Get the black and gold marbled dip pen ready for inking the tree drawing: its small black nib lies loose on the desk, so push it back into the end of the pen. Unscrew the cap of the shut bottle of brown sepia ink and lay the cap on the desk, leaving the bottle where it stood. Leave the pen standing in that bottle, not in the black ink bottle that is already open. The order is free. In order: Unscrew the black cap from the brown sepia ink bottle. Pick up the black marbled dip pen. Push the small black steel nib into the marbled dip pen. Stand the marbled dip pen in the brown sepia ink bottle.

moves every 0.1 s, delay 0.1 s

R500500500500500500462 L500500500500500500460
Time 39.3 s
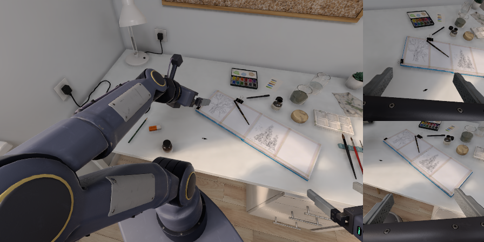C553 R595614281496566575599491513110e562534181 L510607359554565554576489436110e459541257

R492503504500498500500 L498503498500502502460
R481509511500494501500 L495508496499506505460
R468516519501489502500 L492514494499511508460
R461519524501486502500 L490518494498513510460
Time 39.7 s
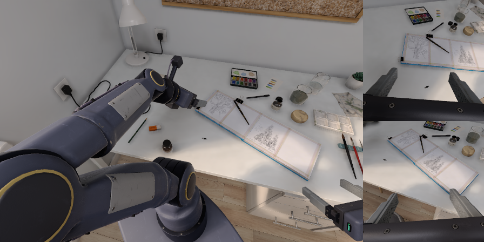C553 R590616284491565575598492518086e563533183 L509609359554567550573492432086e459541258

R456521526501485503500 L489520493498514511473
R455521526501485503500 L489519492498515511500
R455522526502485503500 L488520492498515512500
R455522526502484503500 L488520492498515512500
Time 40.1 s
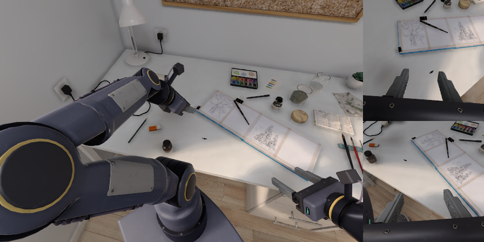C553 R572625295473564572592495538072e571534196 L504617355552577537558500418052e458539264

R455522526502484503500 L488520492498515512500
R456521525502485502500 L488519492499515511500
R455521525501485502500 L487520492499515511500
R455521524501485503500 L487520492498515512500
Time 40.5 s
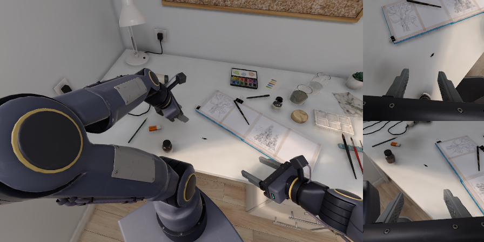C553 R554635306455561565582497558072e581539213 L499626352545585525538507408052e459537270

R455521525501484503500 L487519492498515512500
R456522525502484503500 L487519492498515512500
R456521524502485503500 L487519492498514512500
R456521524502485503500 L487519492498514512500
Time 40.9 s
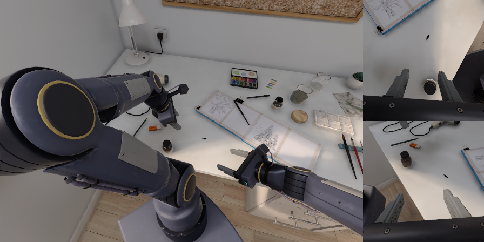C553 R535644317439558554567500575072e585548234 L494634349535593514516509402052e460535277

R455521524501485503500 L486519492498515512500
R456522524501485502500 L486519492499515512500
R457521524502485502500 L486518492499515511500
R457521524502485503500 L486518492498515511500
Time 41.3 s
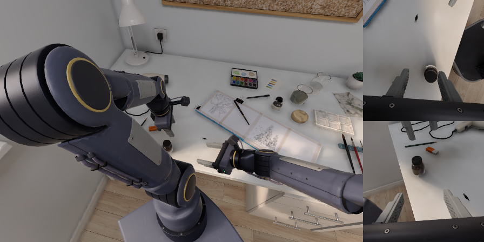C553 R517653327427555541549501587072e581560254 L488642346520598506493508401052e464534284

R458521523501485503500 L486518492498514511500
R461519521501486502500 L488517493499513511500
R467516517501488502500 L490513494499512510500
R474513514501491502500 L492510495499510508500
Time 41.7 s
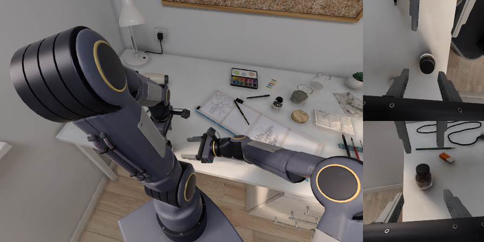C553 R500662336418551524529501596072e570574270 L483650344506600501472503404052e467533291

R484508508501495501500 L494506496499506504500
R492503503
hold
hold
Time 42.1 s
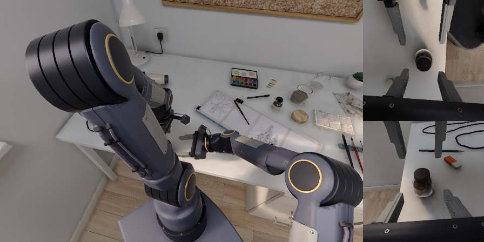C553 R494665340416550519523500597072e564581275 L481652343501600499465500406052e469532295

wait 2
R500498499
hold
R500498499 L500499498
hold
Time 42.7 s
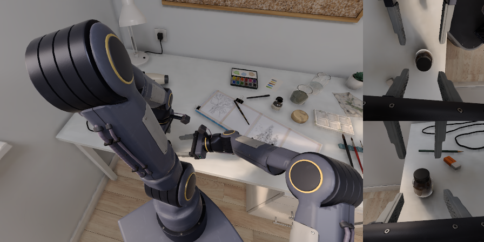C553 R494664340416550520523500597072e564581275 L481652343501600499465500406052e469532295

hold
R498500499 L499499499501504501500
R490505501501500503500e497510505 L499499499501522501500
R481510503502500507500e497521509 L500499499500543500500
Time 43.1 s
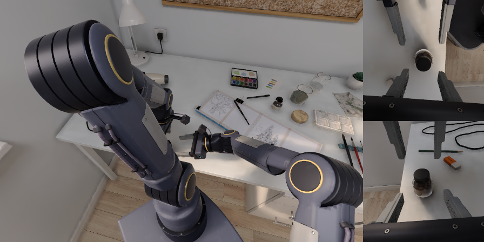C553 R494664340416550520523500597072e564581275 L481652343500600500464500407052e469532294

R475513504502500509500 L500500499500556500500
R474513505502500509500 L500499499500558500500
R475512504502500508500 L500499498500558500500e489504500
R479510503502500507494 L500499499500558500500
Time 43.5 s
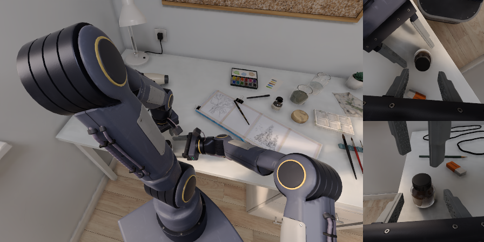C553 R485669342411540520523500597072e563591279 L481652343500600500413500451052e466533294

R488505501 L500500499500558500500
L500499499500558500500
R500499499 L500499499500558500500
R500499499500500500494 L499499499500557500500
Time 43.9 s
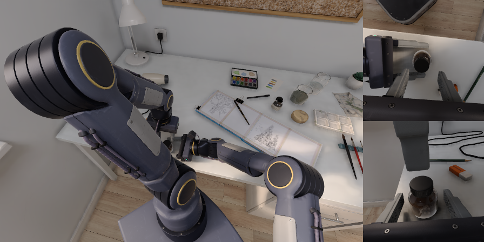C553 R480672343409534521522500597069e562597281 L481652342500600500405500531052e462535294

R499499499500500500494 L500499499500558500500
R499499499500500500494 L500502499500553500494e486506503
R500499499500500500494 L501514498500536500500
R500500499500500500494 L503527497
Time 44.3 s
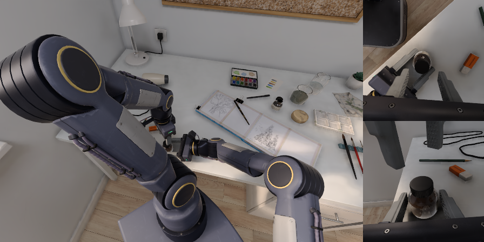C553 R479672343409534521523500597057e562597281 L481652343500600500456500590052e456537294

R501500499500500500494 L503531497500502500500
R500500499500500500494 L501528498
R500499499501500500494 L499515500
L498504500
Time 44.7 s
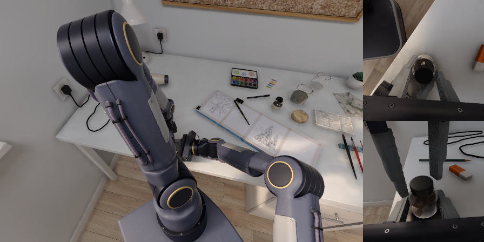C553 R480672343409535521523500597048e562597281 L482664342501600499468501595046e474534310

L499499499501500500500
L500499499501500500494
L500499499
hold
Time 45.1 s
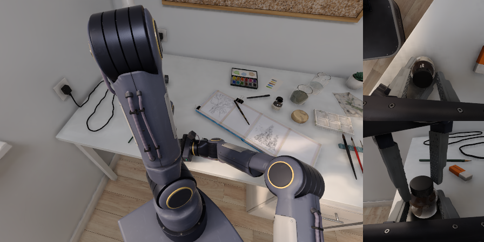C553 R480672343409534521523500597047e562598281 L482665342500600500468500595046e478534312

L500499498500500500494
hold
L500499499500500500494
hold
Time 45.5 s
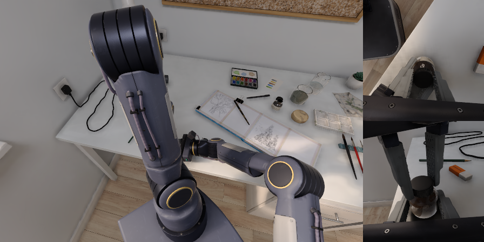C553 R480672343409534521523500597047e562598281 L482665342500600500468500595035e478534312

hold
hold
L500498499500500500494
hold
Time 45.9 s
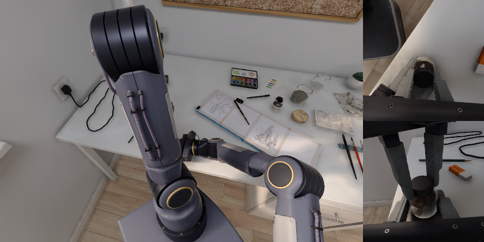C553 R479672343409534521523500597047e562598281 L482665342500600500468500595033e478534312

hold
L499499499500478500500
L499498499500456500500
L499498500501443500500
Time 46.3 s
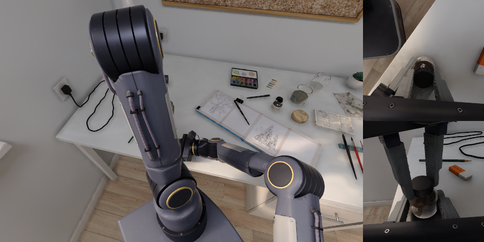C553 R480672343408534520522500598047e561598281 L482665342500600499460501592033e478534312

L500498500501440500500
L500498500500443500500
L499498500500444500500e509499503
R500499498500500500500 L499499500500444501500
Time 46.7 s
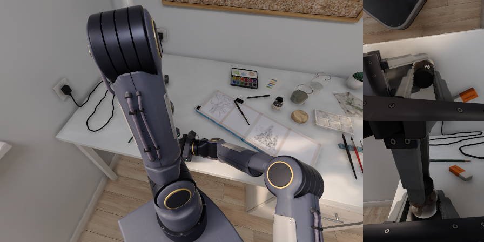C553 R479672343409534521523500597047e562598281 L482665342501600500406501535033e478534312

R501499498 L499498500500444501500
L499498500500443501500
L499498500500444501500
L498498500500443501500
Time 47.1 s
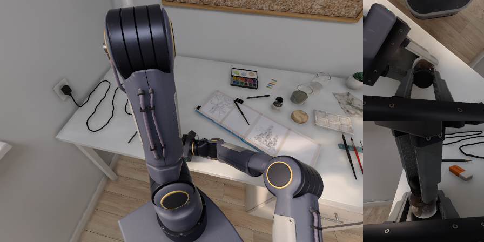C553 R479672343409534521523501597047e561598281 L482665342501600500414500449033e487534313

L498498500500444501500
L498498499500443501500
L498498499500443501500
L499498499500444501500
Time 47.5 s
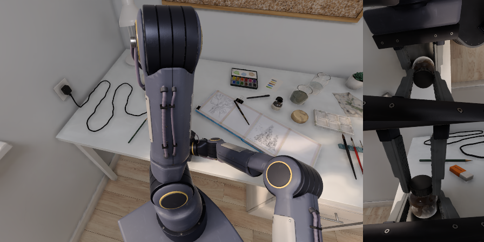C553 R479672343409535521522501597047e561598281 L482665342501600500466500406033e494534315

L498498499500444501500
L499499499500443500500
L498499499500444500500e531510506
L498498499500444500500
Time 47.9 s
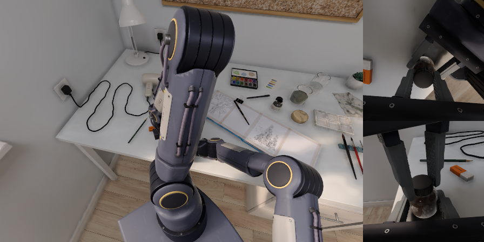C553 R479672342409535521522501598047e561597281 L482665342500600500543500410033e506536317

L499498499499443500500
L499498498499443500500
L499499498500444500500e535519510
L499499498500444500500
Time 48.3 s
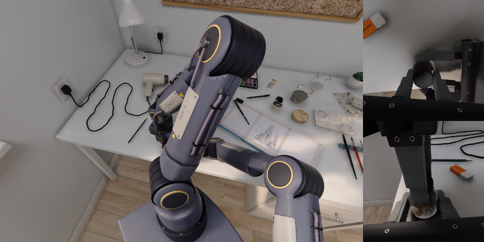C553 R479672342409535521522500598047e561597281 L482665342500600500595500468033e521542319

L499498498499443500500
L499498498499443500500
L500498498500447500500e531527509
L500497499500466500500
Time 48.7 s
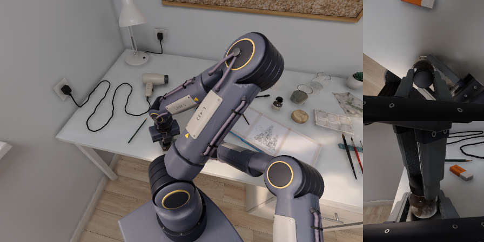C553 R479672342409535521522500597047e561598281 L482664342500600500585500553033e537554324

L499497499
L499497498
hold
hold
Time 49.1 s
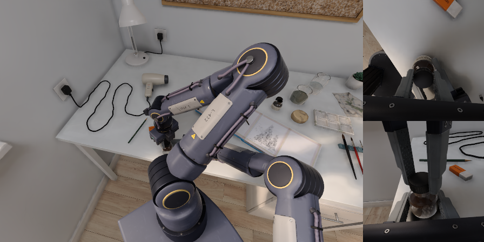C553 R479673343409534521523500597047e561598281 L482664342500600500572500569033e539556324

hold
L501489503500503500500
L503480509500506500500
L506484518500511500500
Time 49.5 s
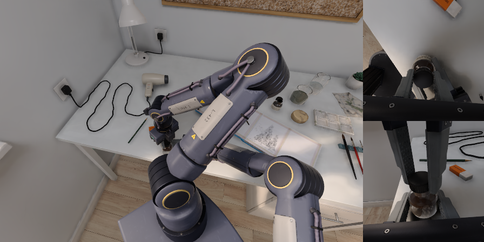C553 R479672343409534521523500597047e562598281 L482661343500600500574500567033e541555321

L509495526500516500500
L510501530500519500500
R499499499 L511502531501520500500
L510503529501519499500
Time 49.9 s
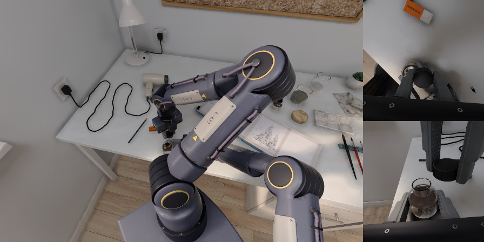C553 R479672343409534521523500597047e561598281 L485659352500600499585501552033e541555321

L508506525501519499500
L505516516501519500500
R500499499500500500519 L503525507501518500500
L501529502500517500500
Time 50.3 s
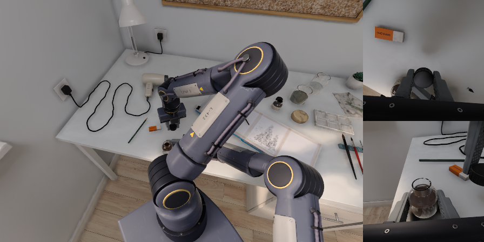C553 R479672343409534521523500597047e561598281 L489663363500600500596500527033e538556326

L500527500500515500500
L500522499501511500500
L499517498501507500517
L499509498
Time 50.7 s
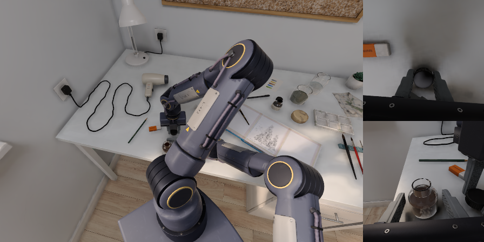C553 R479672343409534521523500597066e561598281 L489674363500600500600500506033e534559334

hold
hold
hold
hold
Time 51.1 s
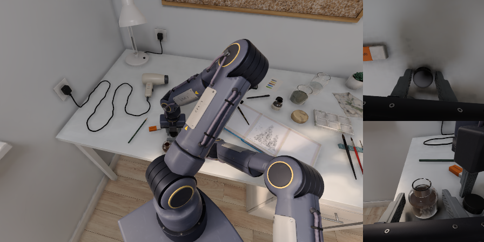C553 R479672343409534521523500597066e561598281 L489677363500600500600500503049e533560335

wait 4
R499499498
hold
hold
hold
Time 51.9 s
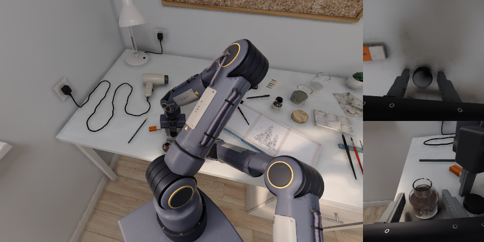C553 R479672342409534521523500597066e561598281 L489677363500600500600500503050e533560335

R509491497 L500484500
R520482494 L500470500
R530475493500501500500 L500464498
R533475492498502501494 L500471498500503500500
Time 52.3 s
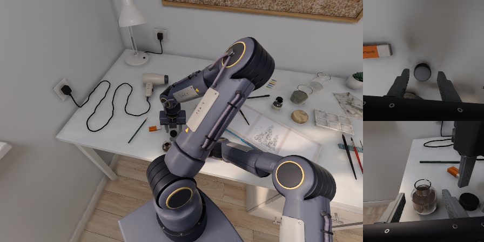C553 R485668341409534522523500597066e564594280 L489669363500600500600500503050e534557331

R535479493495505502500 L500482499500522500500
R535484495491508502500 L500493499499542500500
R535489496489510502494 L499498499499553500500
R533491497489510503500 L499499499500554500500
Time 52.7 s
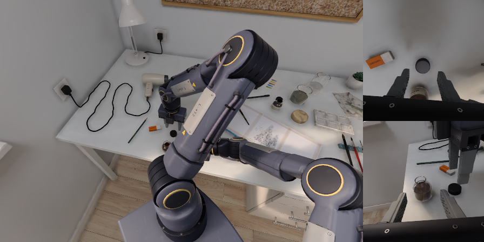C553 R501659339410535527533512594054e576583272 L489663363500600500590500456050e527548325

R533493497489510503494 L500499499500555500500
R533492497489511503500 L500499498500556500500
R532492497488511503494 L500499499500555500500
R532492497488511503500 L500499498500554499500
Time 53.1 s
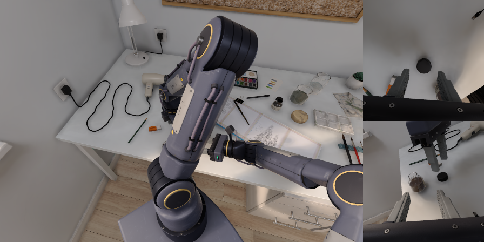C553 R513657338413535535545526586043e581580268 L489663363500600500541500409050e518543324

R532493497489511503494 L500499499500555499500
R533493496489511503500 L500499499500555500500
R533492496489510503500 L500499499501555500500
R533492496488510502500 L500499499500555500500
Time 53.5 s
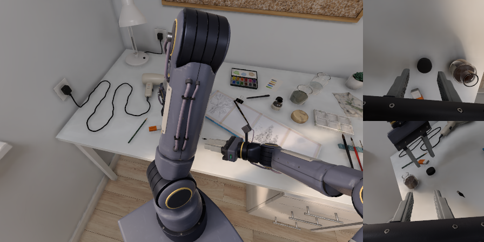C553 R527654337417538542556541572036e585574262 L489663363500600500464500407050e506539323

R532493497489510502500 L499499499500554500500
R532493497489511503500 L499499499500554500500
R532493496489511503497 L500499498500554500500
R533493496488511503500 L500499499500555500500
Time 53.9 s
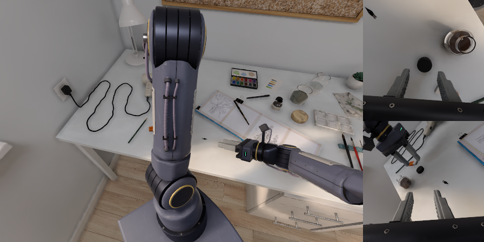C553 R542651336423543548564556553036e588567255 L489663363500600500405500469050e494537323

R533493496489511502500 L500499499500554500500
R533493496489511503500 L500499499500555500500
R532493496489511503500 L500499499500555500500
R533493496488511503500e495491495 L500499499500555500500
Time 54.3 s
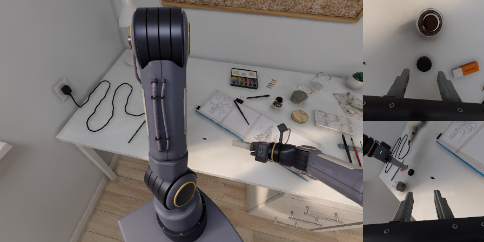C553 R554649335429547552568565535036e588564252 L489663363500600500406500535050e489537323

R533493496488511502500 L499499499500555500500
R532493496489510502500 L501499499500552500494
R532493496489510503500 L508499501501537502500
R533493496489511503500 L517498504502522505500
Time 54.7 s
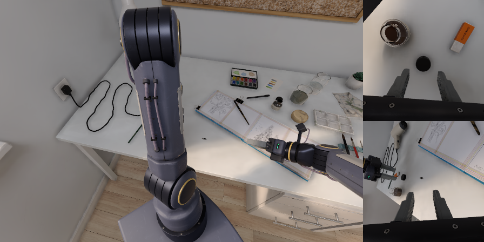C553 R569646333436554554569572510033e586560249 L490663364499600500460499592050e486537323

R533493495489511502500 L525498505504515507500
R533493495489511502500 L529497507505515508500e524501501
R532493495489510503500 L531497507505516509494
R533493496488511503500 L533496509505518510500
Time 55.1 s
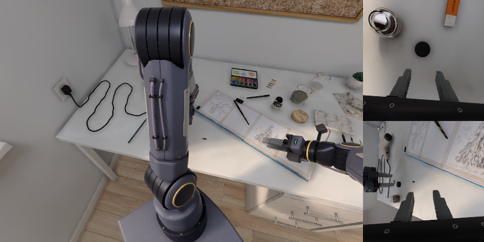C553 R581643332441560554566574490033e586558248 L500662367490599506479492597038e491537323

R533494495488511503500 L532496509504518510496
R531493495489511502500 L532496509504517509500
R529494495490510502500 L532497508505517509500
R526494496491508502500 L533497508505517509500
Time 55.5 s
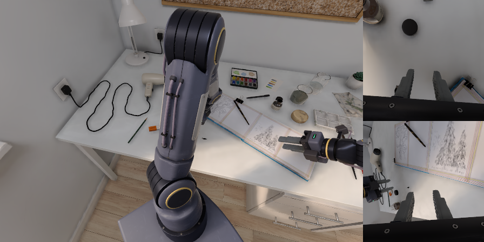C553 R595641330447567553560573468033e585558248 L513661371479596516506485599034e504539323

R520496496493506502500 L532496508504517509500
R514497497495505501500 L532496509504517509500
R507498498 L532496509505517509500
L533496508505517509500
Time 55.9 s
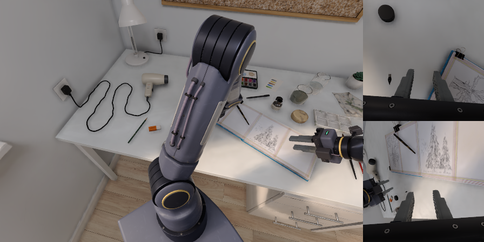C553 R603639329450570551555571456033e586559249 L527660374472592528532481593034e516541321

R500499499500500500500 L534496508505517509500
L533496509505517509500
L533496509505517509500
L534496509504518509500
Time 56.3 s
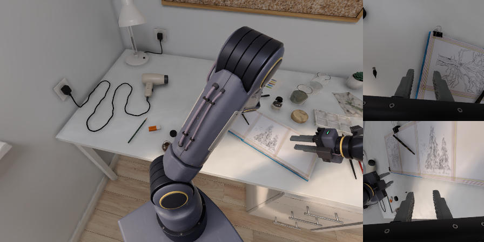C553 R603639330450570550555571456033e586560249 L541658378469585542556481581034e528545318

L534496509504518509500
L534496509505517509500
L534496509505517509500
L535495509505517509500e522513491
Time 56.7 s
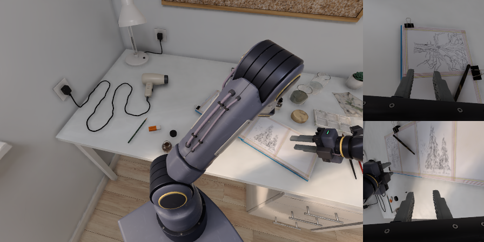C553 R603639330450570550555571456033e586560249 L555657382470578555576486563034e537550315

L534495509505517509500e520514491
L535495509505518509500e519514492
L533496508504517508500
L531496507504515507500
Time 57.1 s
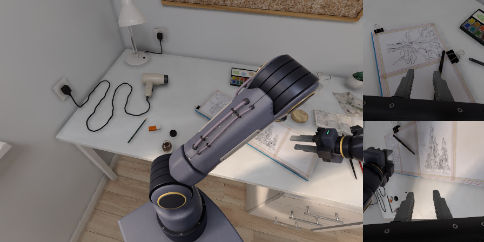C553 R603639329450570550555571456033e586560249 L570655386475570566591494541034e545555312

L524497506503512506500
L518497504503509505500
L509498502
L503499500501502500500
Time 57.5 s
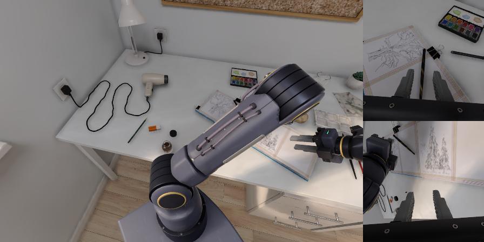C553 R603639329450570550555571456033e586559249 L579655389480566573597500526034e549559311

hold
hold
L497514503500500500490
L495529507
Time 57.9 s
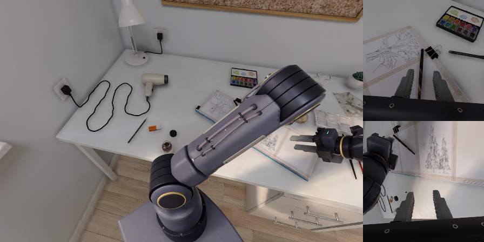C553 R603639330450570550555571456033e586559249 L579655389481566573597500525034e550559310

L494534508
L496528506500499500500
L497522503
L498518500
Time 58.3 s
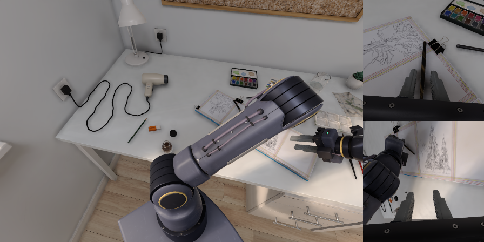C553 R603639330450570550555571456033e586559249 L578668392480566573597500526024e555567313

L499509499
L499503499
hold
L499502499499500500476
hold
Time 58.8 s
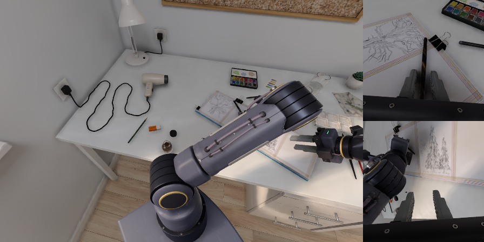C553 R603639330450570550555571456033e586559249 L578671392480565573597500526024e558571313

hold
hold
hold
hold
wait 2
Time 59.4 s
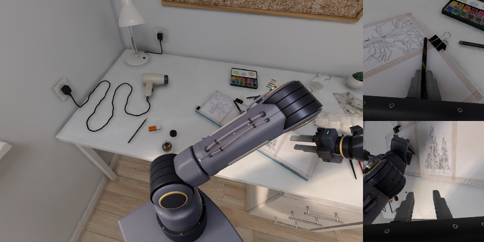C553 R603639330450570550555571456033e586560249 L578671392480565573597500526006e558570313

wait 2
L499487497
L500471493499501499500
L504461482497502495500
L508464468495504492500
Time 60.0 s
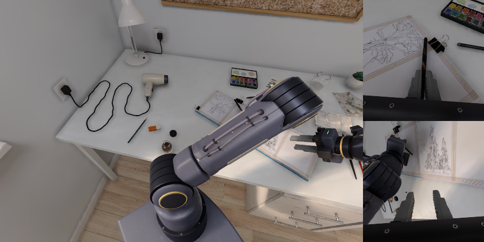C553 R603639329450570550555571456033e585559249 L578666391481566573597500526006e555566312

L511473457493506489500
L513482451492506487500
L514486447491507486500
L513488447491507486500
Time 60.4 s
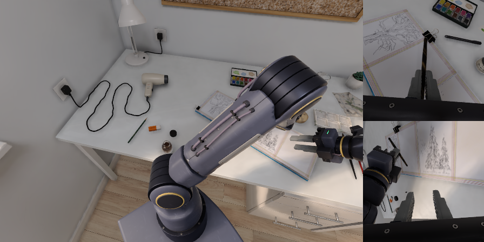C553 R603639330450570550555571456033e586559249 L582655376497574567597487519006e543551306

L513487448491507486500
L514486447491507486500
L514486447491507486500e477484484
L514486447491507486500
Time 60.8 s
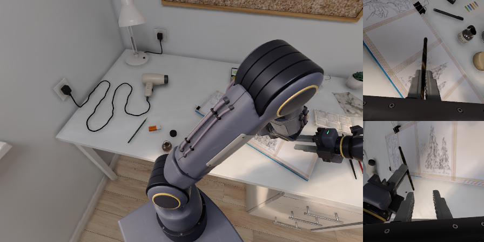C553 R603639330450570550555571456033e586560249 L589649351521581555594467511006e529539298

L513486448491507486500
L512487452492506487500
L510489458493506489500
L507491467495504492500
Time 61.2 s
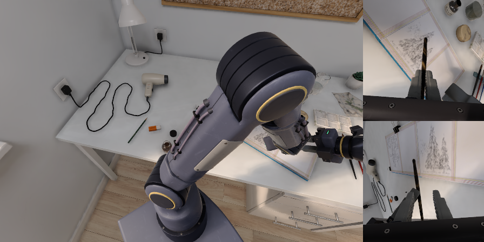C553 R603639330450570550555571456033e586560249 L594644333540581544588453508006e522536293

L504494481497502495500
hold
hold
hold
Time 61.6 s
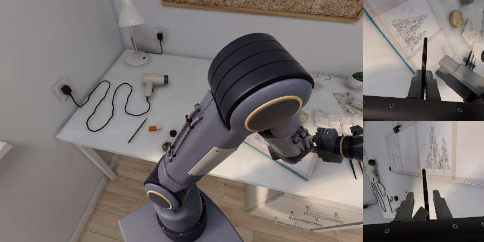C553 R603639330450570550555571456033e586560249 L596641324548579538584446507006e519534289

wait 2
L499500500
hold
L499499500
hold
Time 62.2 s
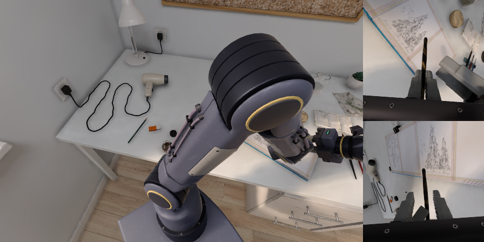C553 R603639330450570550555571456033e586560249 L596642324547579538584446507006e519534289

hold
R493509503500500500493
R488517508
R485520510
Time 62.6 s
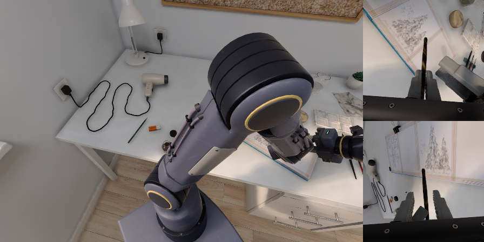C553 R602640330450570551555571456033e586560250 L596641324547579538584446507006e519534290

R488515510
R493509506
R497503502
hold
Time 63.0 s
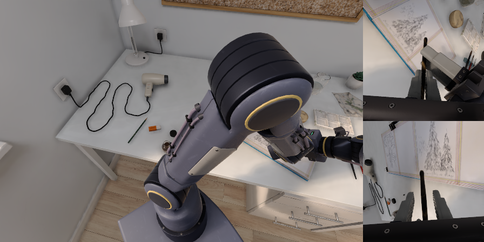C553 R597647334450570550555571456033e585563253 L596641324547579538584446507006e519534289

hold
R500499499500500500471
hold
hold
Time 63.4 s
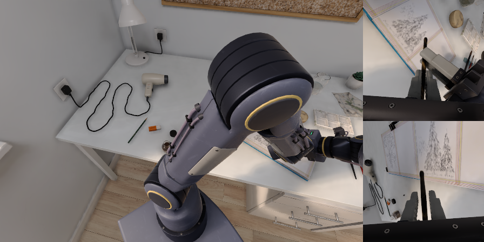C553 R597647334450570550555571456009e585563253 L596641324548579538584446507006e519534290

hold
hold
L499500499500500500520
hold
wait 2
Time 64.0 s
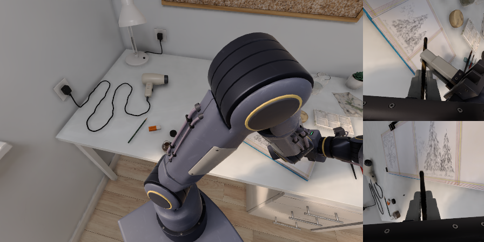C553 R597648334450570550555571456008e585563253 L596642324547579538584446507013e519534290

hold
hold
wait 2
L495492497
L486481491
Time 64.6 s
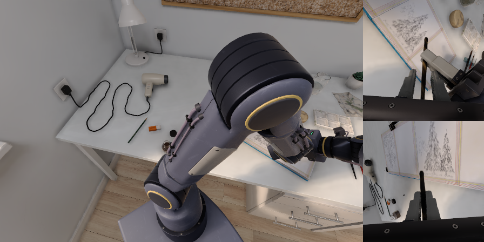C553 R597647334450570550555571456008e585563253 L595642324547579538584446507026e519534290

L473479494499502502518
L461491504496505507500
R498502493501500497500 L455506516494507511500
R497505482501499492500 L453515522494507512500
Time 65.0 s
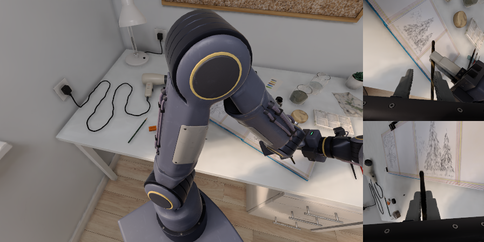C553 R598647334450570550555571456008e585563253 L584636324544583533587452505043e505531299

R494508469502499487500 L453518524494508512500
R493510461502500484500 L454518524494508512500
R493511457502500482500 L454518524494508512500
R493511455502499481500 L454518525494508513500
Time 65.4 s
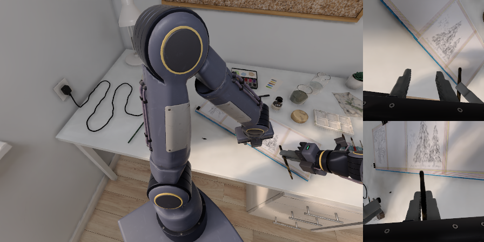C553 R595652319467578553570558458008e580551243 L562645336530593520595469498044e492533312

R492512455502499481500e489478472 L453519525494508513500
R493512455502499482500e495482470 L453518525494508513500
R494510459502500483500e503487469 L457517522494508511500
R495508468501500486500e511492470 L466513518496506509500
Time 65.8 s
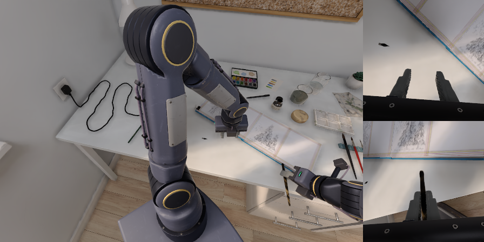C553 R593656303485582555582542461008e578544234 L546651345517598510598484490044e490534316

R496507473501500489500e519499470 L471511515497505508500
R496507475500499491500e529506465 L475509513497504507500
R494508475499499493500e535512463 L481509510498503505500
R497504483500499494500e533515467 L488508506499502504500
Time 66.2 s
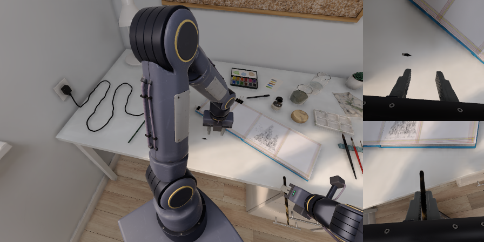C553 R591660291498583555588528461008e590545216 L534657352506600503599494484044e492536321

R499501489502500494500e525514475 L490508504499502503500
R499500491502500494500e517511482 L491508504499502502500
R497501490501500495500e513509486 L491509505499502502500
R498502489501500496500e512508487 L491508505499501502500
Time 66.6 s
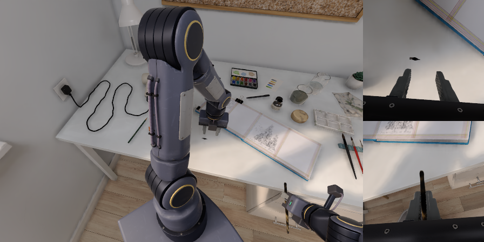C553 R590660287504582557590522461008e596549209 L530660354503600501598497481044e494537323

R498503488501500496500 L491509504499501502500
R497504483501500494500 L492512503499501502500
R495506473501500489500 L495520502
R495507467502499485500 L497523500
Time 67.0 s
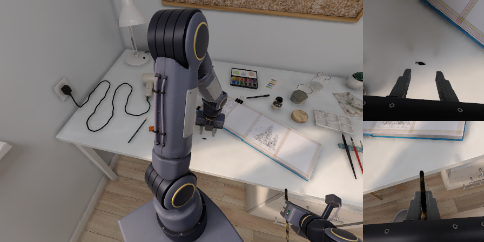C553 R589662281511581558591515462008e601552203 L527665356500600500598500480044e497539326

R495506469502499487500 L499515499
R495504478502500491500 L499504499
R497502488501500495500
hold
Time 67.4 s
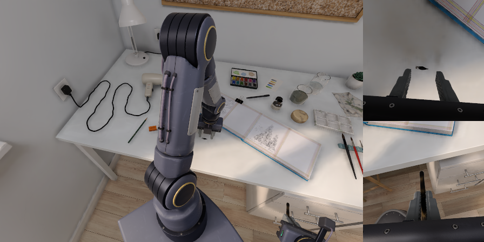C553 R587664270524576560593500463008e608560198 L527670356500600500598500480044e501542330

hold
hold
L500500499500501500488
L499502500
L499505500500502500500
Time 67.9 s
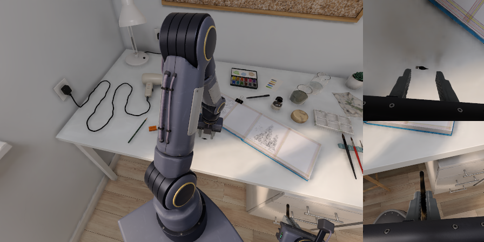C553 R587664270524577560593500463008e608560198 L527671356500600500598500479043e501542330

L499506500
L499505500501502501500
L499505500501502500500
L499505499500502500500
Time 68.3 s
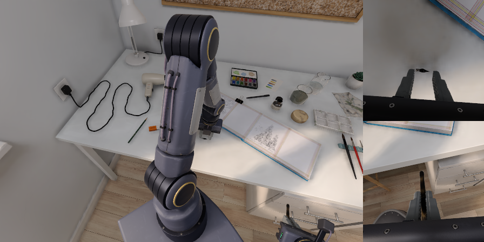C553 R587664270524577560593500463008e608560198 L527673356500600500597500476032e503544332

L499505499
L500505500500501500500
L500504500
L499504500
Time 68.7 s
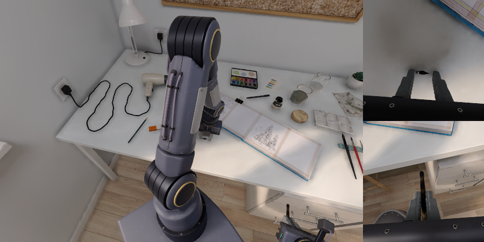C553 R587664270524577560593500463008e608560198 L527676356500600500597500475032e505545334

L499503499
L499502499
L500501499
L500499499
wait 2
L499500500
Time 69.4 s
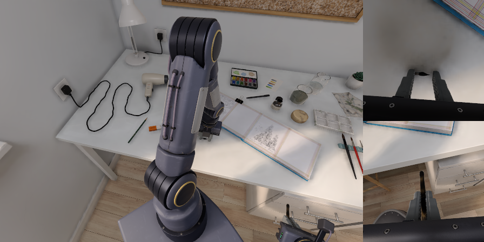C553 R587664270524577560593500463008e608560198 L527677356500600500597500475032e505546335

hold
hold
hold
L499500500
hold
hold
L499500500500500500491
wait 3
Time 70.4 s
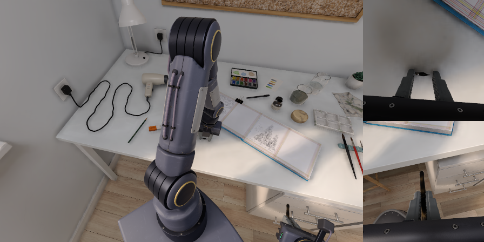C553 R587664270524577560593500463008e608560198 L526677356500600500597500475032e505546335

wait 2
L500500499500500500497
L500500499500500500496
L500500499500500500490
hold
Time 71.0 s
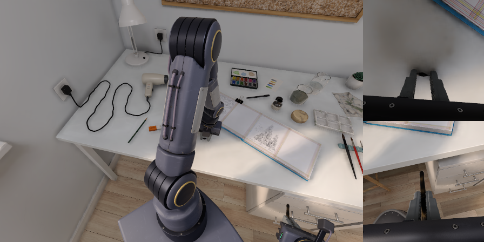C553 R587664270524577560593500463008e608560198 L526677356500600500597500475023e505546335

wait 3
L500495499
L499491499
hold
L499497500
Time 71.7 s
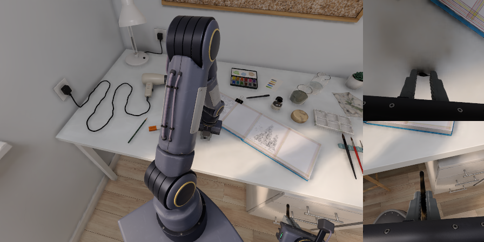C553 R587664270524577560593500463008e608560198 L526674356500600500597500475022e504545334

L500499500
hold
L500497499
L503484497500498500500
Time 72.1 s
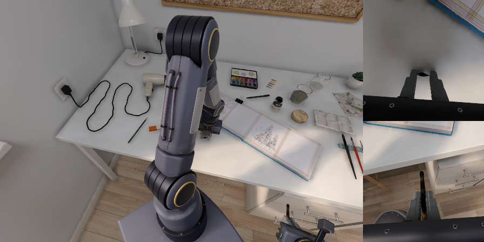C553 R587664270524577560593500463008e608560198 L526674356500600500597500475022e503544333

L507472494500495500500
L518476486500490500500
L528489478500485500500
L533498475500482500500
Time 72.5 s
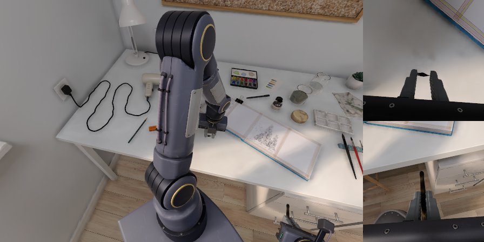C553 R588664270524577560593500463008e608560198 L532666353500600500599500485022e500540328

L534500474500480500500
L534500474500480500500
L534500474500481500500
L533499475500481499500e528501484
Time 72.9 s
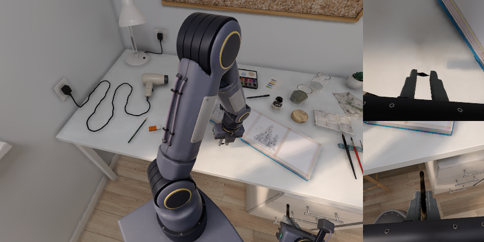C553 R587664270524577560593500463008e608560198 L546666342499600500599501512022e510540323

L533499476500481499500
L534499475500481500500
L533500475500481500500
L533500475500481499500
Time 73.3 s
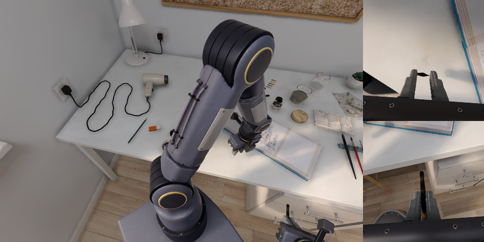C553 R587665270524577560593500463008e608560198 L560666332499600500592501538022e521541316

L534499475500481499500
L533499475500481500500
L533499475500481500500
L533500475500481500500
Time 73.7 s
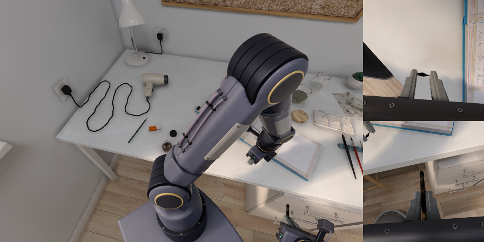C553 R587665270524577560593500463008e608560198 L574666322499600500578500562022e531543307

L533500476500481499500e521509475
L533500475500481499500e521510474
L533499475500481499500e520511475
L533499475499481500500e520513475
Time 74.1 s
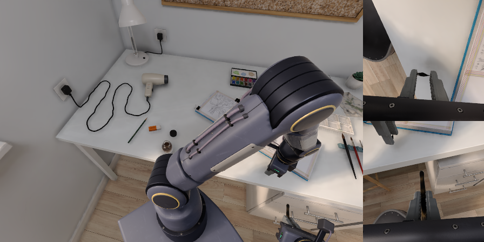C553 R587664270524577560593500463008e608560198 L589666310500600500556500583022e542547294

L531502477499482500500e519515477
L523511483500487499500
L513519490500492499500
L505516496
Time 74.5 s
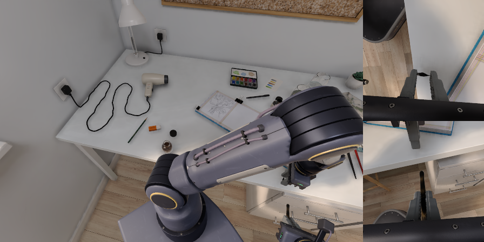C553 R587664270524577560593500463008e607560198 L599669303500600500539500592022e547552288

hold
L499500500
hold
hold
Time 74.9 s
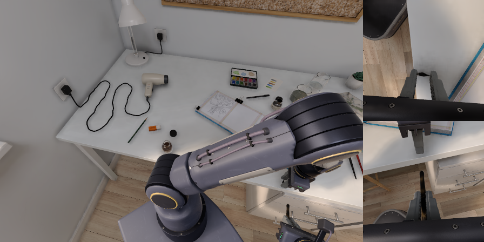C553 R587664270524577560593500463008e607560198 L600672303500600500538500593022e550554287

L499501499
L498502497
L498503496500501500500
L498503495
L499503496
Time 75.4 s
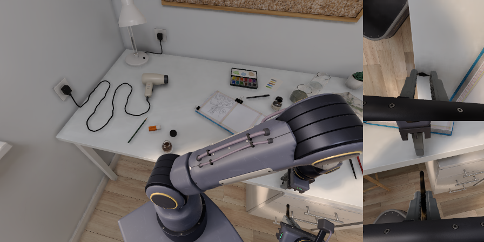C553 R587664270524577560593500463008e607560198 L599673302500600500538500592022e551555287

L499503496
L499504497500501500500
L498504499
L498503500
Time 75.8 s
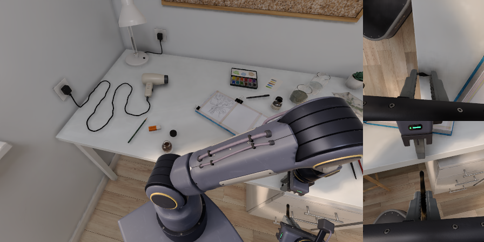C553 R587664270524577560593500463008e607560198 L599675300500600500539500592022e552556286

L499503500
L499502500
L499502500
L499501500
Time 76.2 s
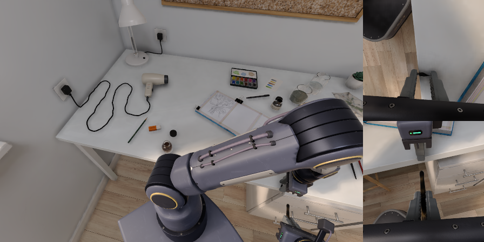C553 R587664270524577560593500463008e607560198 L599676300500600500539500592022e552556286

L499502500
L499499500
hold
hold
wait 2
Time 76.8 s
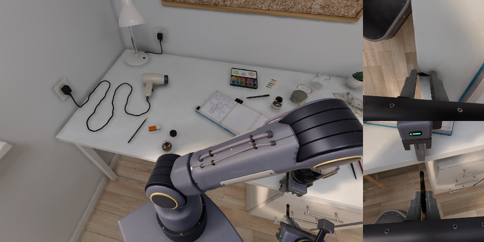C553 R587664270524577560593500463008e607560198 L599676300500600500539500592022e552556286

hold
L500500500
hold
L499500500
hold
hold
L499500500500500500510
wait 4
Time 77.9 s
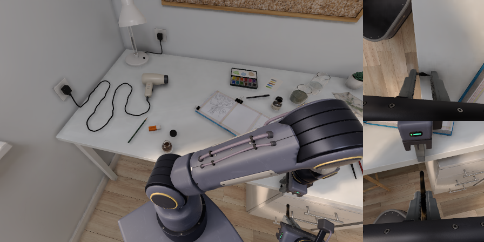C553 R587664270524577560593500463008e608560198 L599677300500600500539500592032e552556286

L499500501
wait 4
L499498501
L499494501
L499493500
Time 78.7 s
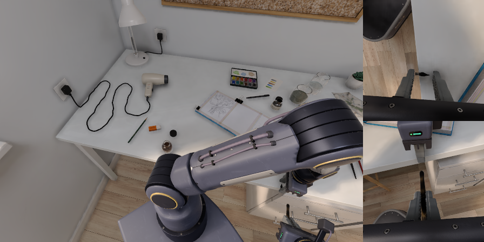C553 R587664270524577560593500463008e607560198 L599676300500600500539500592032e552556286

hold
hold
hold
R500502502 L499499500500500500467
R500504504 L500499500
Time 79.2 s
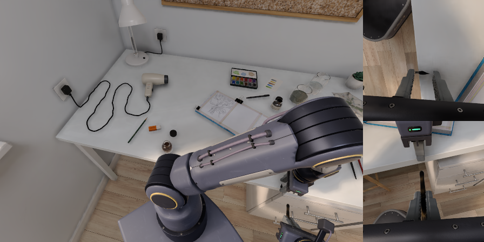C553 R587664270524577560593500463008e608560199 L599675300500600500539500592032e551555286

R501506506 L500499501
R501506506
R501506506500501500500 L500499501500501500500
R501507507
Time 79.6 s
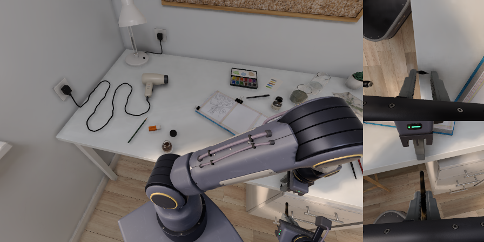C553 R588667272524577560593500463008e610563201 L599675300500600500539500592018e551555286

R502508508
R502508508 L499500501
R501508507 L499502500
R502508507500501500500 L499504500
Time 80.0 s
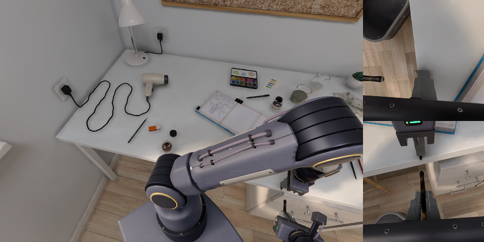C553 R589670275524577560592500462008e614568205 L600675301500600500540500592000e552556287

R502507507 L499504500
R501506507 L499503500
R501506506 L499502500
R501506506 L499504500
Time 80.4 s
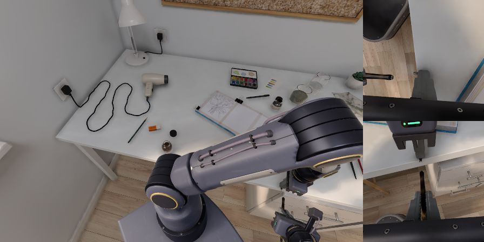C553 R590673278525577559592500461008e615571208 L600676301500600500540500592000e552556287

R501505505 L499505500
R501504505 L499506500
R501504505 L499507500
R502504505 L499508500
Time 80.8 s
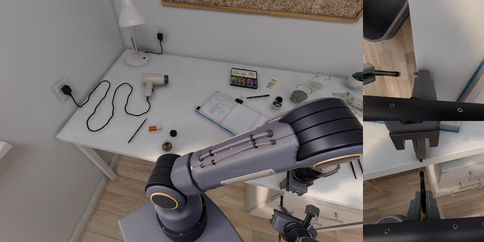C553 R591676280525577559592500461008e617574210 L600676301500600500540500592000e553557287

R502504505
R501503504500501500500
hold
R500500501
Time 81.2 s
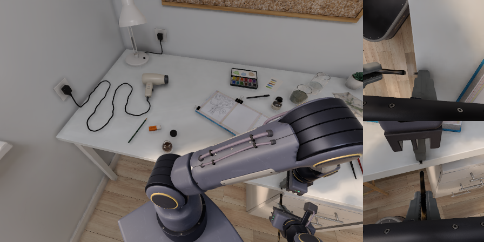C553 R592678282525577559592500461008e618576212 L600676301500600500540501592000e553557287

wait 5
R499499501
hold
hold
hold
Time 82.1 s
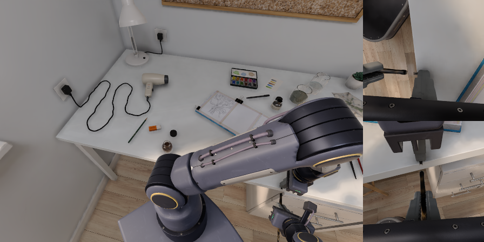C553 R592678283525577559592500460008e618576213 L600676301500600499540501592000e553557287

R501499503
R502498506
R502498506
R501499505
R501500504
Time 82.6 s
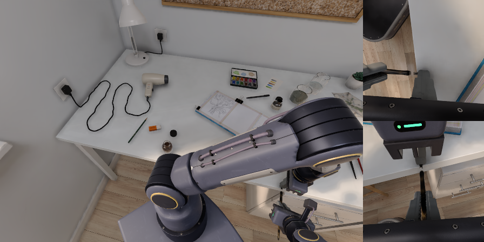C553 R593677285525577559592500460008e617576213 L600676301500600499540501592000e553557287

R501499504
R501499503
R501499504
R502499505
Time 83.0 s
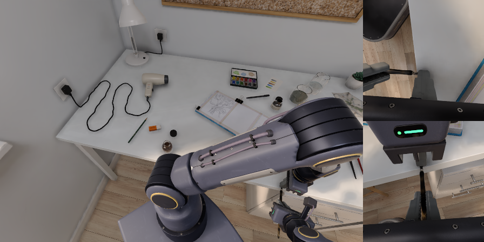C553 R593677286525577559592501460008e617575214 L600676301500600500540500592000e553557287

R502499506
R503499507
R503499508
hold
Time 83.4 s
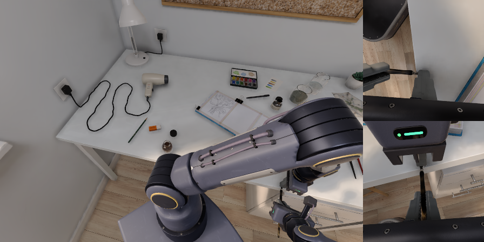C553 R593678286525577558592501460008e617575215 L600676302500600500540500592000e553557288

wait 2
R501499504
R500499503
R500499502
R499499501
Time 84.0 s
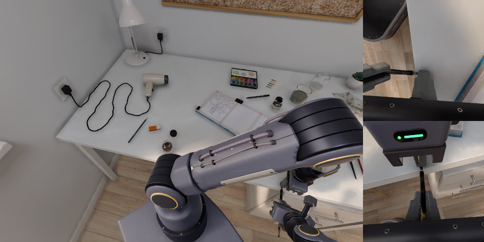C553 R594677286525577558592500460008e617575215 L600676301500600500540500592000e553557287

R499499499
R498499498
hold
hold
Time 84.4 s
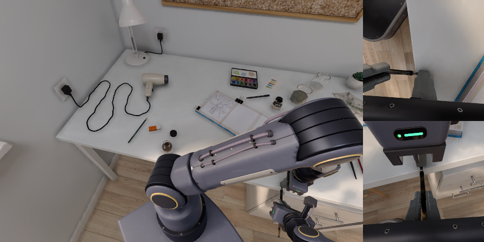C553 R593677286525577559592500460008e617575214 L600676301500600500540500592000e553557287

L497491499
R498497498 L496474502
R498482497 L489465515
R494469498500502501500 L477469528
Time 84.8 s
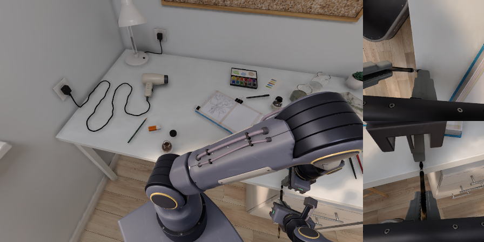C553 R593676285525577559592501460008e616575214 L599670302500600500540500592000e550554287

R488469502499507505500 L467479539
R482478508498512510500 L464487543e477485523
R479486511497514512500 L463491545e479488523
R478489511497515512500 L462491544
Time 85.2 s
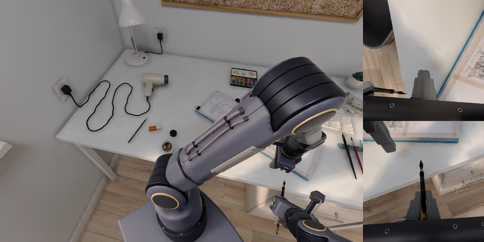C553 R588665287525580555586508450008e609562213 L587662318500600500540500592000e539545296

R477490510498515513500 L461491545
R478490511498515513500 L461492545
R478490511498515513500 L462492545
R478490511497515512500 L463491544
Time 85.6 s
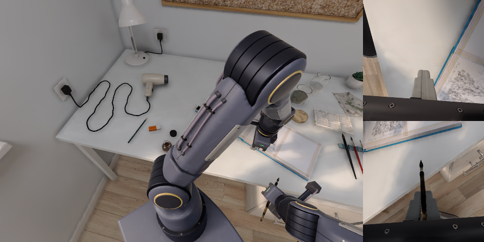C553 R579661291520586547571520432008e603557219 L571658336500600499540500592000e529541306

R477490510497516513500 L462491545
R477491510498515513500 L463491544e480498518
R477490510498515513500 L462491545e481499517
R478490510498515512500 L463491544e482501516
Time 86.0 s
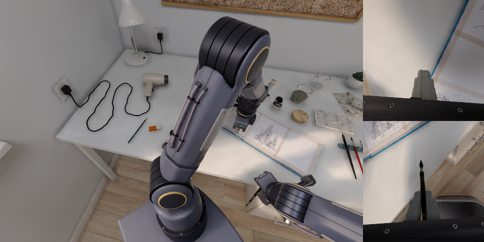C553 R570657296514590540550529418008e599555223 L556655355500600499540501592000e519540315

R478489511498515512500 L462491544e483502517
R478490511498515512500 L463491543e486503516
R477490511497515513500 L464491543e488504517
R475490511497514513500 L466492540e491506516
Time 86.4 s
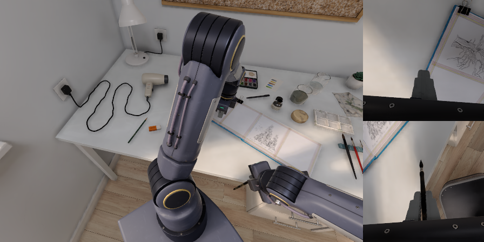C553 R561653301506593535525533409008e598556227 L541651374500600499540500592000e512540322

R471490514497513514500 L472494532e494505513
R467490516497512515500 L479495523e496505510
R462491519497511516500 L489497513e498503506
R456491522497510517500 Le500501502
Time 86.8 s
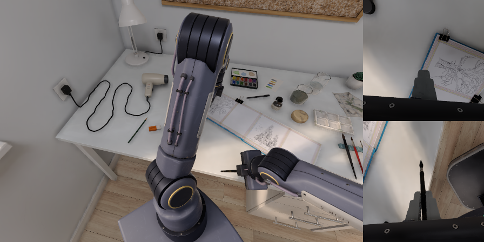C553 R549649307493595530501531405008e597558233 L530649386500600499540501592000e509542328

R452491524496508517500
R449491525496507518500
R446491527496506519500
R447491527497506519500
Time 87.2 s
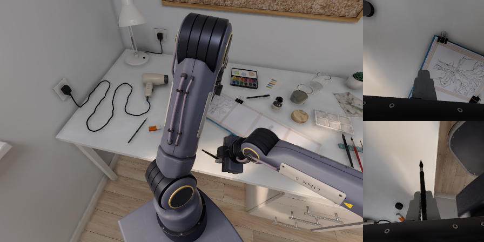C553 R529646318473592527483522404008e595564245 L530649387500600500540500592000e509543328

R447491527497506519500
R447490527497506518500
R448490527497506518500
R449490526497506518500
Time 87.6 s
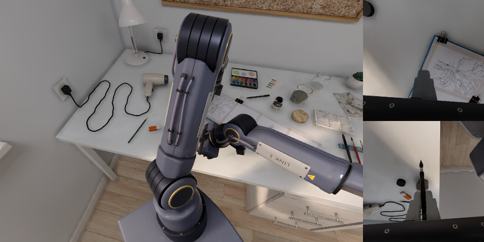C553 R507642329452584525470511405008e589573258 L530649387500600500540500592000e509542328

R457491522497505516500
R468493517498504512500
R482496509
hold
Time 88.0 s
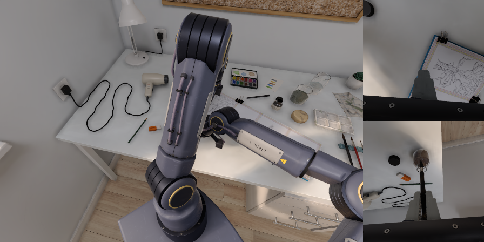C553 R490639338437574525463500407008e582583269 L530649386500600500540500592000e509542328

hold
R500499498
hold
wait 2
R500499498 L500499498
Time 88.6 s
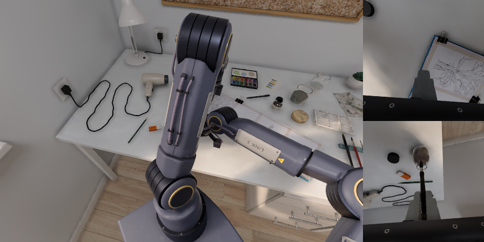C553 R490639338437574526463500407008e582582269 L530649386500600500540500592000e509542328

hold
R500499498
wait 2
R486500504
R474500510500501501500
R468504511
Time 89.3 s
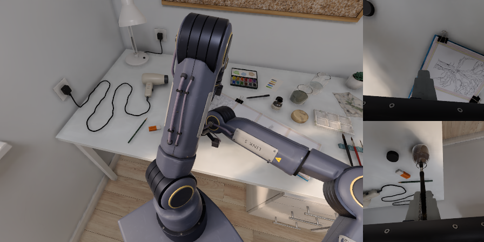C553 R487639340437574525463500407008e580582269 L530649386500600500540500592000e508542328

R475509509
R486517505501500500500
R496523501
R502526498
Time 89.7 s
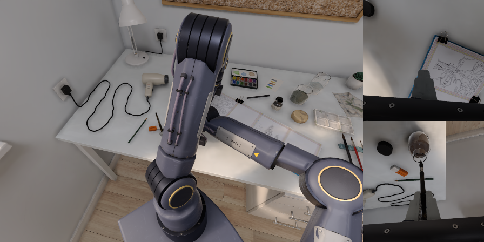C553 R479644343437573526462500407008e572585275 L530649386500600500540500592000e509542328

R503525498
R501519498
R499514498
R498511499
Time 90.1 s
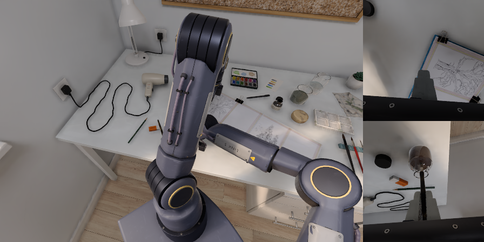C553 R479654343437573526462500408008e572591276 L530649386500600500540500592000e509542328

R498510500500500500528
hold
R500501499
hold
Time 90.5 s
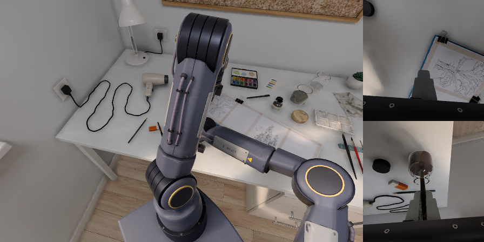C553 R479657343437573526462500408008e572593277 L530649386500600500540500592000e509542328

hold
hold
hold
hold
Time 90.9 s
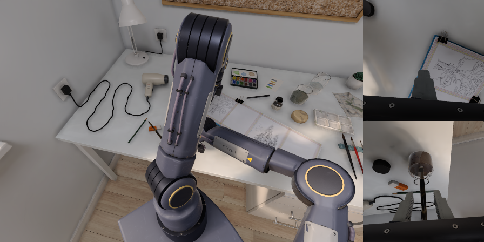C553 R479657343437573526462500408036e572593277 L530649386500600500540500592000e509542328

R508487495
R518474491
R527464488
R528462487e526483481
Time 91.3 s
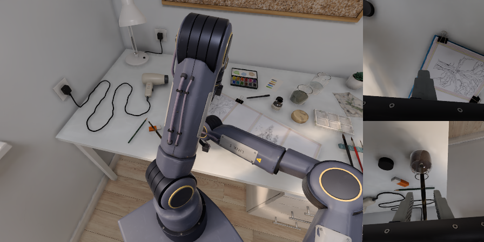C553 R484650341437573526462500408036e575589274 L530649386500600500540500592000e509542328

R528460487e525484480
R528461487e523484479
R524467489e518486482
R518475491e513491487
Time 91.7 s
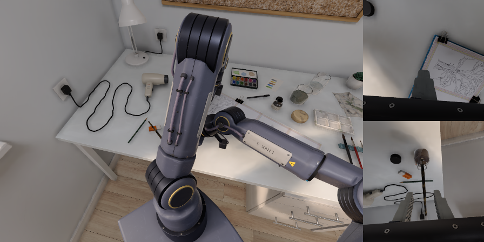C553 R496634336437573526462500408036e586581266 L530649386500600500540500592000e509542328

R509486494e507496493
R503495497
hold
hold
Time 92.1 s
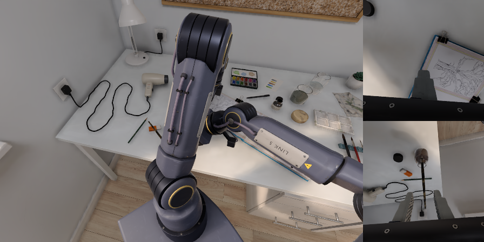C553 R499630335437573526462500408036e589579262 L530649386500600500540500592000e509542328

hold
hold
hold
hold
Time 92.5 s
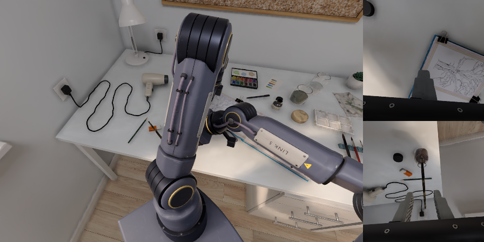C553 R499630335437573526462500408036e589579262 L530649386500600500540500592000e509542328

hold
hold
hold
hold
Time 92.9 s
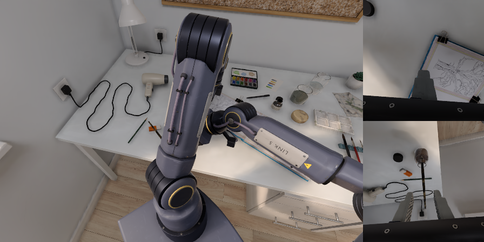C553 R499630335437573526462500408036e589579262 L530649386500600500540500592000e509542328

done
